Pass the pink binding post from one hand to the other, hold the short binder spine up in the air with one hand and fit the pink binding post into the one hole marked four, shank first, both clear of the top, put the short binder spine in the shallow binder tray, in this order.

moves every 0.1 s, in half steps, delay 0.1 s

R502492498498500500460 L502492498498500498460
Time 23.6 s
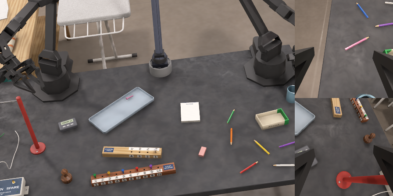C543 R376760552560567455473465410066 L630781567516567427402503481066

R510496505498498502460 L492488497498502500460
R525502516498494506460 L475482494500506502460
R552516532499488512463 L443474488503514508465
R580532550501480518500 L412466482507524512500
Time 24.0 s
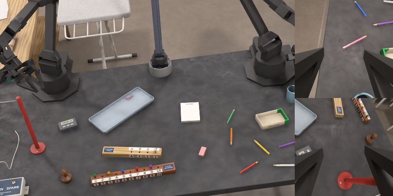C543 R378761554559569458476465409037 L626781566513569428401501483036

R601544563504472522500 L386464480511532515500
R613552568506468526500 L370468477515536517500
R618558572508466527500 L362468476515538519500
R618566572508466527500 L358470474516538521500
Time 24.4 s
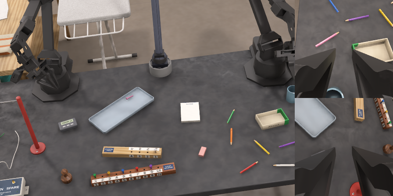C543 R395770563555578471493469405018 L608778564494574433400490498019

R616568574508464527500 L360472476516538521500
R616568574508464527500 L360472476516538523500
R618566572508464527500 L360470476516538523500
R620562571508464527500 L358468474518538525500
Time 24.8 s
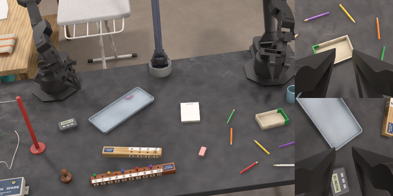C543 R412780574547587485514475404018 L586775560472578444404478516019

R622560573508464525500 L358466474518538525500
R624558573506464526500 L358466474516538525500
R624556571506464524500 L356466476516538525500
R624556573508462525500 L354464481516538525500
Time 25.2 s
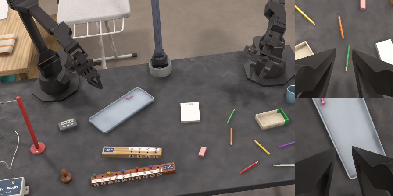C543 R430791586535594498534485407018 L565771557452578460413463532019

R620556573508464523500 L354464481516536525500
R616558572508466523500 L356464478518536527500
R601560561507470520500 L358464476518536527500
R584566548505476514500 L360466478516536525500
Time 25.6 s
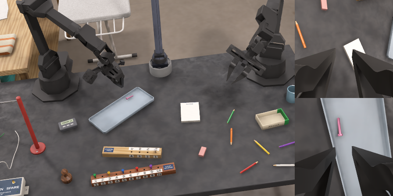C543 R447801597521597508552495415018 L543767554436574478426449543019

R558564532505484508500 L374468481514532523500
R533558518502492504500 L399472487511526519500
R519540507 L431476491
hold
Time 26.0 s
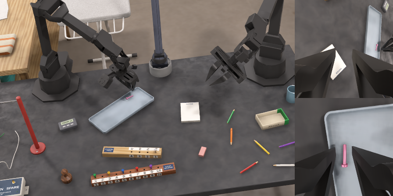C543 R453811601516598511558500418018 L527764552428569494438439549019

R506508502 L480484497500504506500
hold
hold
R502500502500500500500
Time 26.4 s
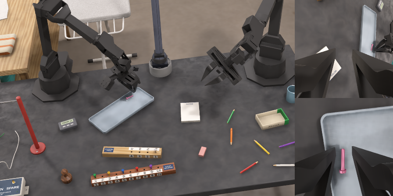C543 R454812601516598511558500418018 L525764552427568495439438549019

hold
hold
R498506496500504500500
R491518491498510500500
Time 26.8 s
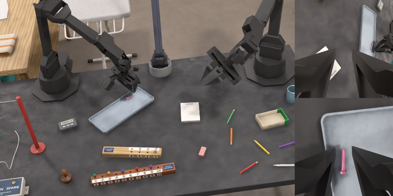C543 R454813601516598511558500418018 L525764552427568495439438549019

R489528487498514500500
R489532487498514500500
R491528491
R496524494
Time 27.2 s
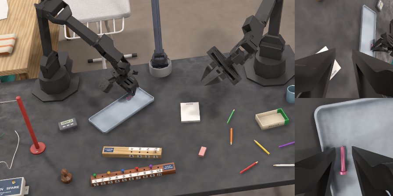C543 R452817599516598510552500415018 L525764552427568495439438549019

R498516498
hold
hold
R498506500500500500481
hold
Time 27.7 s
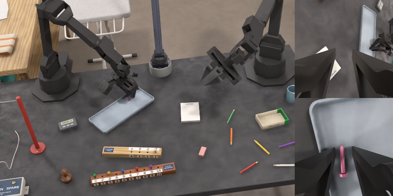C543 R452819599517598509552499414018 L525764552427568495439438549019

hold
hold
hold
hold
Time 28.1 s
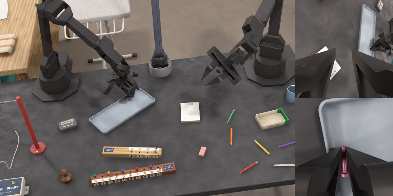C543 R452819599517598509552499414004 L525764552426568495439438549019

R504480494498500498500
R509456487496500494500
R511434481491496493500
R518414473487492487500
R525410460478484480500
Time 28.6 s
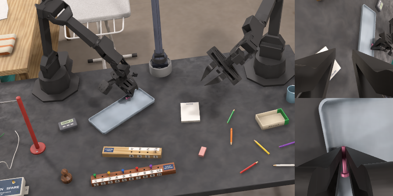C543 R452816598516598508553499415003 L525764552426568495439438549019

R528416448472476476500
R530422440468470472500
R533426433464468471500 L492490497
R533426431464468469500 L480496495500504504500
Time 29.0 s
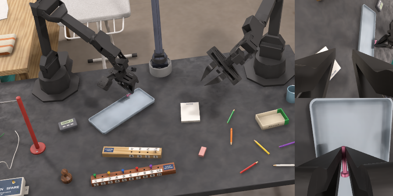C543 R454808592523597500563485424003 L525764552426568495440438549019

R533426433464468469500 L462504495503506508500
R533426433464468469500 L430512497509514511500
R533426431464470469500 L400518499513520517500
R533426433464470471500 L376522501516524521500
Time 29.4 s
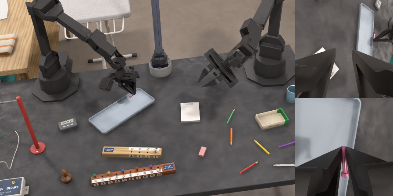C543 R458802582536593489573465442003 L519766552425566501443434550019

R531424434464470471500 L366526502518526525500
R531424434464470471500 L362528502520526527500
R531424434464468469500 L364528500520528527500
R531434434466470470500 L366526502520526525500
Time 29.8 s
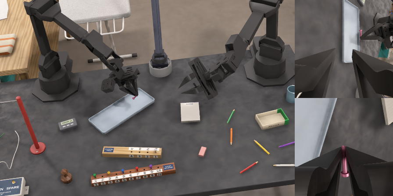C543 R461796573548586482578449463003 L499772552419556518458424549019

R529444434468470474500 L368524504518526525500
R527446434468472474500 L380522509514520521500
R523450436470474476500 L397520512509514515500
R520456444476478480500 L423514512505508512500
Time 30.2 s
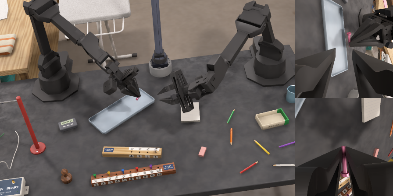C543 R465790565562576479576435489003 L480779552417545533473415545019

R517462457483484483500 L445504512503504508500
R512470471 L466496506
R509476483 L480486501
R505476492495500492500 L490474499
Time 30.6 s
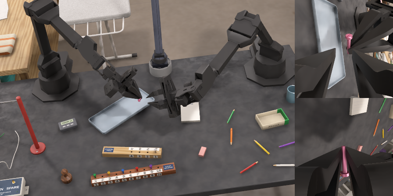C543 R466786559568570478572430501003 L472782555417542537476414544019

R504476494 L496466500496500506500
R504476496 L498464500
L498464500496500506500
hold
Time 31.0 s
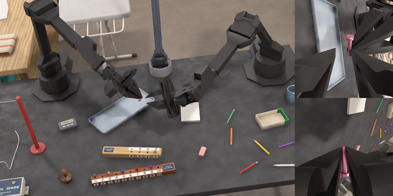C543 R467786559569569479571429502003 L472782555417542537476414544019

hold
L488476501502494504500
L478484502508490503500
L464484503510486505500
L458484503509486507500
L460486505506488506500
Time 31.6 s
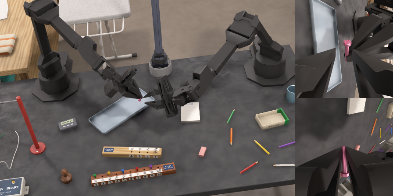C543 R467786559569569479571429502003 L468782555415540534474411538019

L468486504
hold
L486482501
L492474501496498506500
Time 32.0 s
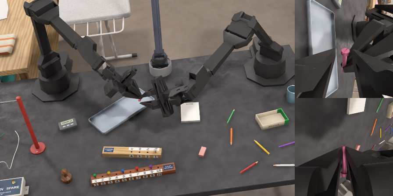C543 R467786559569569479571429502003 L465783556414539532473411536019

L494466500
L496464500
L498464502496500506500
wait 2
L498464502496500506481
hold
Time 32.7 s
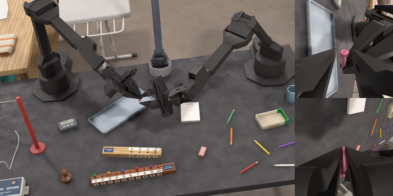C543 R467786559569569479571429502003 L465783556413539532473411536019

hold
hold
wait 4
R502478496496500496511
hold
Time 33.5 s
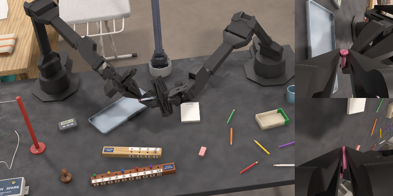C543 R467786559569569479571429502003 L465783556413539532473411536009

hold
hold
R498472496
R490466499496502496500
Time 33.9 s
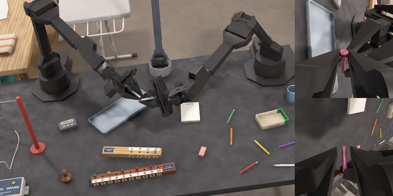C543 R466786559569569478571430502014 L465783556413539532473411536009

R476454500494502496539 L500460504
R462440505494498496500 L505450508492502507500
R456442499490490501500 L511440513484506507500
R461460487488480505500 L523432518475512508500
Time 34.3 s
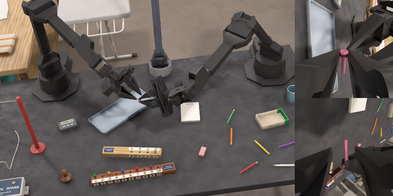C543 R462783559568570479572431503034 L465783556414539532473411537009

R468480472485470511500 L532416528465520511500
R477488462481464513500 L541408535459524511500
R483496453479462516500 L543406539455528511500
R486506449481460517500 L545408543451530510500
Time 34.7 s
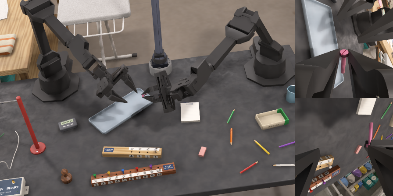C543 R457782555566574485575438523053 L470778560417544535480419555009

R486508447481460517500 L547410545451530510500
R486510447481460517500 L548412547451530510500
R484512445479460518500 L548412549451530510500
R484512445479460518500 L548414551451530510500
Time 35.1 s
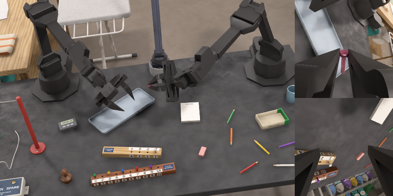C543 R455786548560580492573449545053 L477772566422551537492434575009

R484512445479460518500 L548416551451530510500
R484510445479460518500 L550416551451530510500
R484510445479458518500 L550418551451532510500
R482510447479458518500 L548420549453532509500
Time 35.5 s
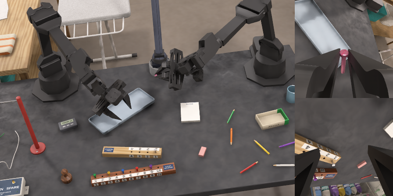C543 R452790541552585497565462566053 L484765572427558536507454588009

R482512447479458518500 L548422547453530509500
R482512447479460518500 L548424547453530509500
R484510447479460520500 L550426547453530509500
R486510447479460520500 L550426547453530509500
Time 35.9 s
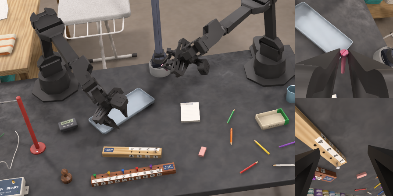C543 R449793534543590499551476582053 L490759578432565533523476594009

R486510447479460520500 L545432545457528509500
R486510445479460518500 L539438539463522509500
R486512445479460518500 L530446530473516508500
R488514447481462515500
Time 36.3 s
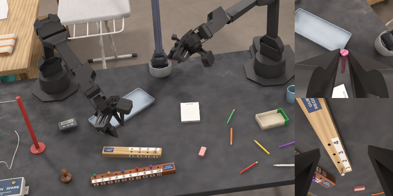C543 R446797526533594499533489594053 L495754583434570529536494593009

R493526454483468513500
R498544470487478509500
R505550482490486505500 L509470511
R509546489494494500500
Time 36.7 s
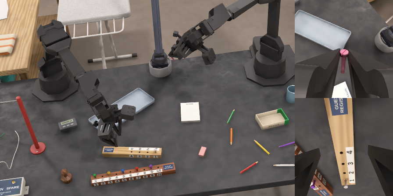C543 R445804521527596497519498598053 L496753583435570529537496593009

R508534497
R506520500
hold
hold
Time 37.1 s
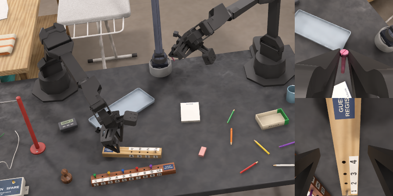C543 R446809521526596497518498598053 L496753583435570529537496593009

hold
hold
R508504501500498498500
R510514501502498496500
R512524501
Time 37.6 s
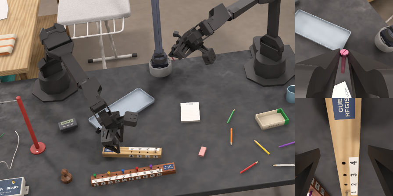C543 R446810521527596498518497598053 L496753583435570529537496593009

R512530499
R510530499
R508526501
hold
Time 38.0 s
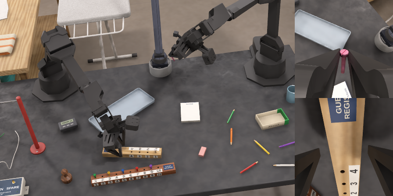C543 R447816521528596498518497598053 L496753583435570529537496593009

hold
R504498500
R504496500500500498460
R504494500500500498460
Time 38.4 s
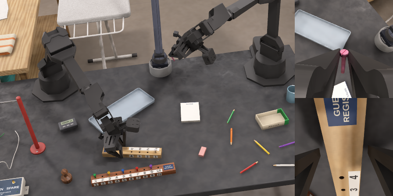C543 R447817521528596498518496598048 L496753583435570529537496593009

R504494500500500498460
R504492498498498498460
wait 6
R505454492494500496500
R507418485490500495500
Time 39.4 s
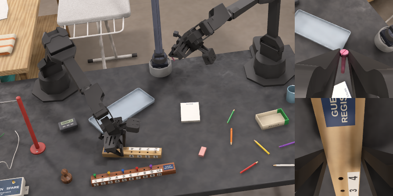C543 R448817521528596499518496598034 L496753583435570529537496593009

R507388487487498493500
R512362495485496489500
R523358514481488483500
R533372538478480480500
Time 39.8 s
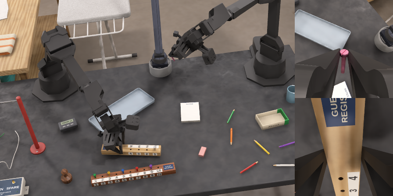C543 R447810522528596499517496599035 L496753583435570529537496593009

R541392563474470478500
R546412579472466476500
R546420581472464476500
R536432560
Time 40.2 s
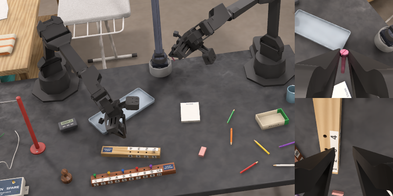C543 R453800531537593495501505600010 L496753583435570529537496593009

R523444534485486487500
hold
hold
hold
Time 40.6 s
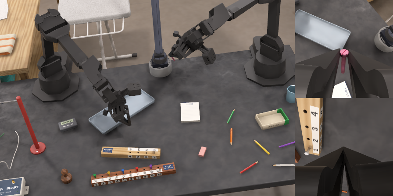C543 R456797537541591494493510599000 L496753583435570529537496593009

R504478496496500496500 L500482502498500504500
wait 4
R497480484498506498540
R490482471502512500540
R478488449508522505540
R467496432513528509540
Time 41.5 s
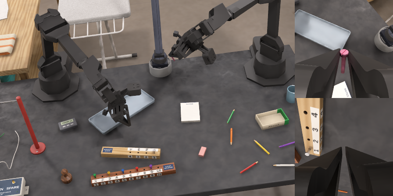C543 R455797535540591494496509600013 L496753583435570529537496593009

R460504425515532513537
R460510425515532513500
R469522434511526511500
R482532449507520508500
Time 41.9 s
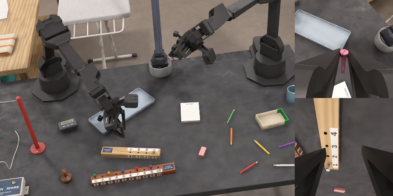C543 R449799525532595496513499599049 L496753583435570529537496593009

R494536470502510504500
R503532488502504500500
R508518493
hold
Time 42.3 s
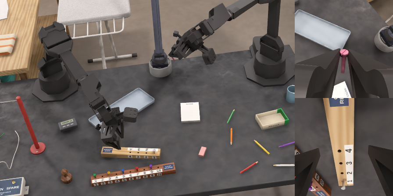C543 R447806521529596498518496598054 L496753583435570529537496593009

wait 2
R504492498
hold
R504494498
R502504498
R500518496498498500500
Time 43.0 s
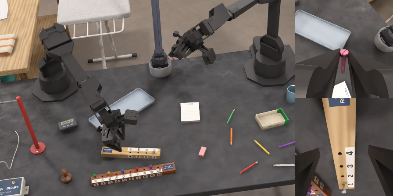C543 R448808521529596498519496598054 L496753583435570529537496593009

R500534496
R502542496498500502500
R502540496
R504532498
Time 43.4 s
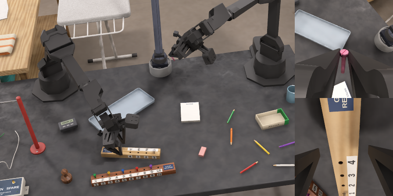C543 R448814521528596498518497598054 L496753583435570529537496593009

hold
R504506500
R504498500500500498500
R502496500500500498460
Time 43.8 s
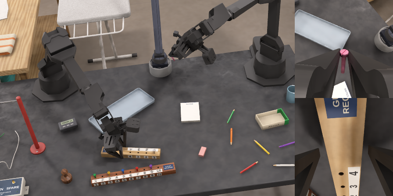C543 R448817521528596498519497598054 L496753583435570529537496593009

R502494500500500498460
R502494498498500498460
R502494498498500498460
R502494498498500498465
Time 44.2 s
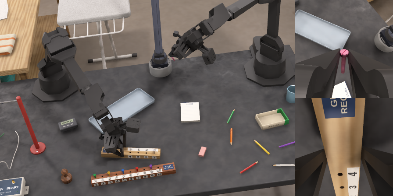C543 R448817521528596498519496598034 L496753583435570529537496593009

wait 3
R505454492494500496500
R509416487489500493500
R511384491487498491500
R518356497483494489500
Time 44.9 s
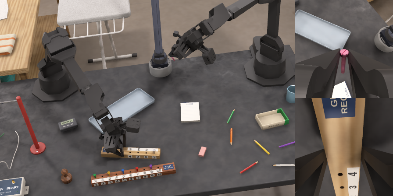C543 R448816521528596499519495598034 L496753583435570529537496593009

R529350516477488484500
R543360539474480478500
R555376564470472474500
R564388580468466470500 L500482500
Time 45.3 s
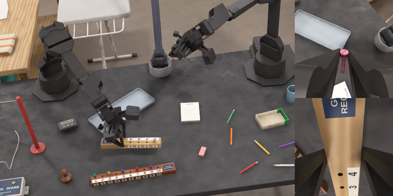C543 R451802524533594495512501599034 L496753583435570529537496593009

R568392585466464470500 L491484487496498504500
R571392587466464468500 L480484469
R571390587466464468500 L462482443492494503500
R571390589468464468500 L450486423490492501500
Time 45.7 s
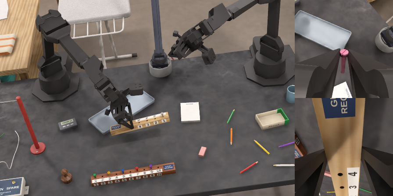C543 R461792537546588490493515599034 L495752581434570528537497593009

R569390591468464468500 L439496430490492501500
R567392593468464468500 L432508449492492503500
R567394593468466468500 L434524475
R563396590470468468500 L440532496496498502500
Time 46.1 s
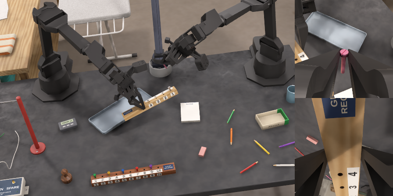C543 R472782551559580489476531592034 L486754571434572522532500595009

R552406576474472472500 L454526505
R538418559480478475500 L468514506498500502500
R523434538
R512448521491494487500 L490488501
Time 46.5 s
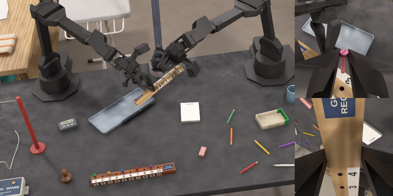C543 R480775562569572490466544583034 L480760572435572522532500595009

R505458510 L494474498496498506500
R502464504493500492500 L496464498495498508500
R500466502 L496462498
R500466502
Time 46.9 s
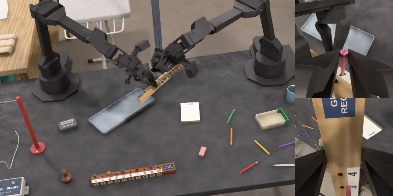C543 R481774563570571490465545582034 L479760572434572522532500595009

hold
hold
R500466502495498492500 L500470498492500505500
R500466504493496492500 L504474494490498503500
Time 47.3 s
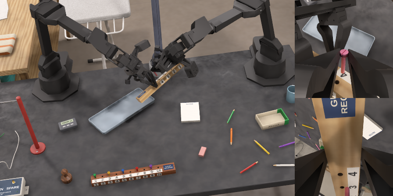C543 R481774563570571490465545582034 L479760572434572522532501595009

R502466504491494493500 L505478492490498501500
R500466502491494493500 L507478489490496499500
L506476494
R500468502494498494500
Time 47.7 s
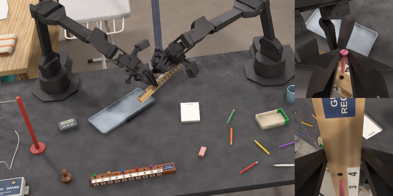C543 R481774563571570491462548579034 L480761570436575518530502595009

hold
hold
hold
R502464494489500493500 L504474494490500503500
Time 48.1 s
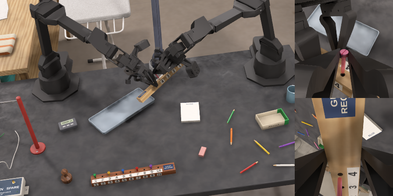C543 R481774563570571491462548579034 L480761570437575518530503595009

R503462488485498491500 L509480489486500499500
R503462488483498491500
L504474494
L504474496
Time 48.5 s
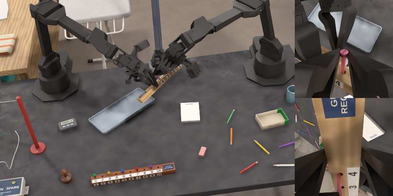C543 R482773562571570488461552576034 L481762569438577515530505595009

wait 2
R502464496491498493500 L500470500494502506500
R502464496487496493500 L498468502497502508500
R502464496487496493500
hold
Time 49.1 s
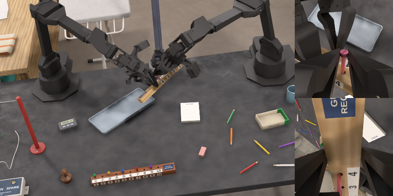C543 R482773561571569487460554574034 L481762569438577515531506595009

hold
hold
R502464496487498493500 L504472496492500505500
R503462492483496493500 L505474492490500503500
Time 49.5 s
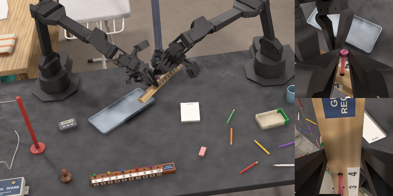C543 R482773561571569487459556572034 L481762569438577516531506595009

R503462492483496493500 L507476489
R502464496 L503472492490500503500
hold
L502472496
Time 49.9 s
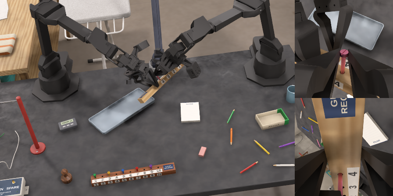C543 R482772560571568485458559569034 L481763568439578514532508594009

hold
hold
R502464496487496493500 L506476494492500503500
R503460490477492492500 L511480487486500499500
R505458486471490492500 L515484481484502497500
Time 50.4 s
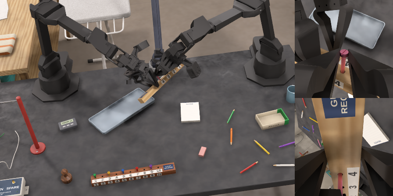C543 R482772559572567483457562565034 L482763567440579512532509594009

R503458486471490492500 L515484481482502495500
R501460490477494494500 L511482485
L509480489
L507478491492500503500
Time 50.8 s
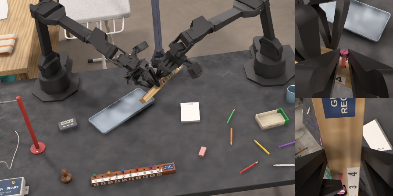C543 R483771557573565480454569556034 L483764565443582508533514593009

R500466500
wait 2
R500464498486494495500 L504476496494500504500
R500464496480488495500 L504476496492502505500
R500464496480490495500
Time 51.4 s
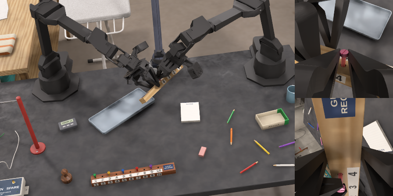C543 R483771557573565479453570553034 L483764565444582508534514593009

R500466498486494495500
hold
hold
R498466500494500494500 L504476496494500504500
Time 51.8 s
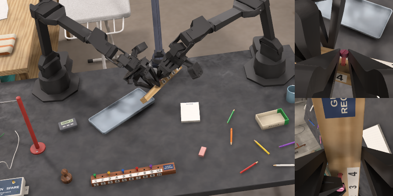C543 R483770557573564478450573547034 L484765565444582507535516592009

R500464498492498495500 L506476494
L506478494494500502500
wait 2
R500464498491500493500 L507478491494500502500
R500462496489498493500
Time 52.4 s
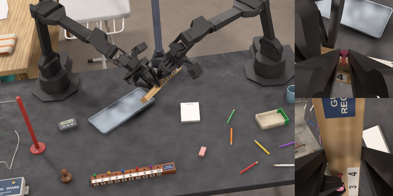C543 R483770556573564478450573546034 L484765565444583507535516592009

L507478491494500502500
hold
hold
L508478493494498502510
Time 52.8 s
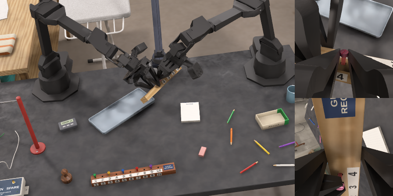C543 R483770556574564477449574543034 L484765564444583507536517592009

L508478493494498502507
hold
hold
L504464500496500506500
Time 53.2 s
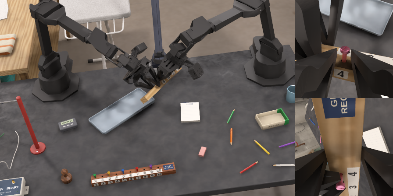C543 R483770556574564477449574543034 L485765564445583506536517592016

L504444504495500510500
R496464500496502494500 L512422505495500512500
R490462503 L525398506
R477468508502504500500 L545378509493502513500
R457480517509506507500 L565370513495502510500
R436492527517510515500 L586378524
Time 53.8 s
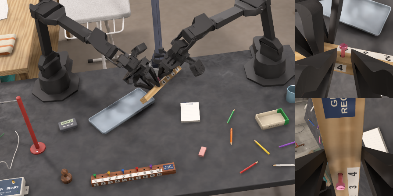C543 R482771556572566478448572545034 L488758564445583507536517592016

R420506536524512520500 L601394537
R413516540528514526500 L614414548
R409520541532514528500 L622434557494500506500
R407524541532514530500 L627444561
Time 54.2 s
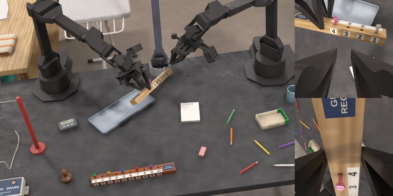C543 R470778562560579485442556559034 L502748568444582507536517592016

R405526539532514530500 L627450561
R405528539532514530500 L614456556
R404528537532514530500 L592462547496500504500
R408532537532512530500 L565468537
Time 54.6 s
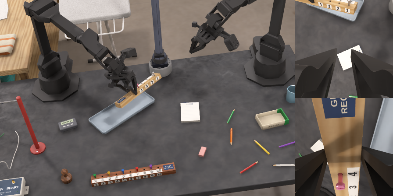C543 R456787568543590499438530572034 L520743576444582506536518591016

R414542536532512532500
R426554531530512528500 L521478516
R442570526524510522500
R459588519517508515500
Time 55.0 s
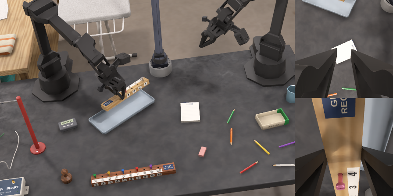C543 R443795574527595513440507579034 L525742578444582506536518592016

R475596510
R488592501
R496580498
R500560496
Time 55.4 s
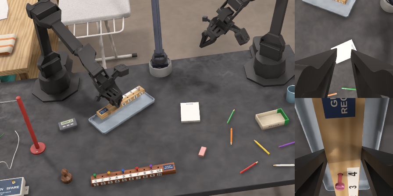C543 R439810575523596518441499581034 L525742578444583506536518592016

R500540498
R500522498
R500510498
hold
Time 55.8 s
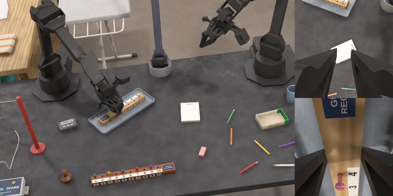C543 R439816575523596518441499581034 L525742578444583506536518592016

hold
R500504500500500500515
hold
hold
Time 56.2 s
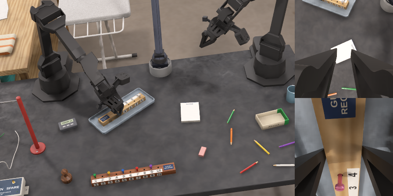C543 R439817575523596518442499581048 L525742578444583506536518592016

hold
R502486496498500498500
R503462490494502494500
R501438486
R497412486491502493500
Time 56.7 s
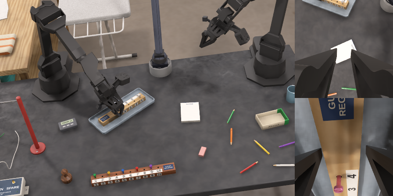C543 R439816575522596518442498581049 L525742578444583506536518592016

R491392489
R480380495493500492500
R470372500
R462368503
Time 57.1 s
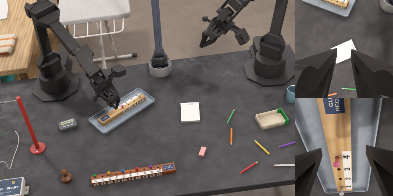C543 R435802575523596518442498581049 L525742578444583506536518592016

R464376503
R470394500494500494500
R480420499
R490444497
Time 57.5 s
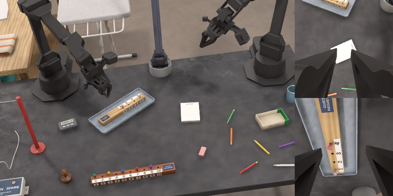C543 R430789577523596518441499581049 L525742578444583506536518592016

R498462496494500494500
R502470494
hold
hold
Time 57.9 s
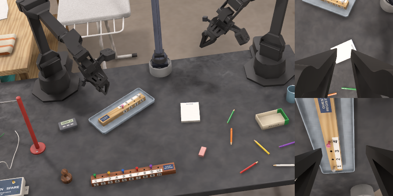C543 R429787577523596518441498581049 L525742578444583506536518592016

hold
hold
hold
hold
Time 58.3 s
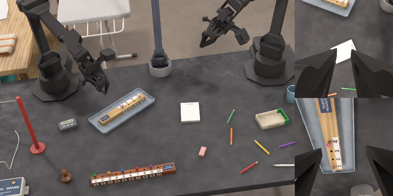C543 R429787577523596518441499581049 L525742578444583506536517592016

hold
hold
hold
hold
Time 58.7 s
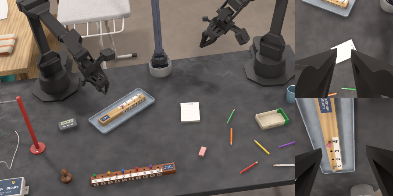C543 R429787577523596518441499581049 L525742578444583506536517592016

done
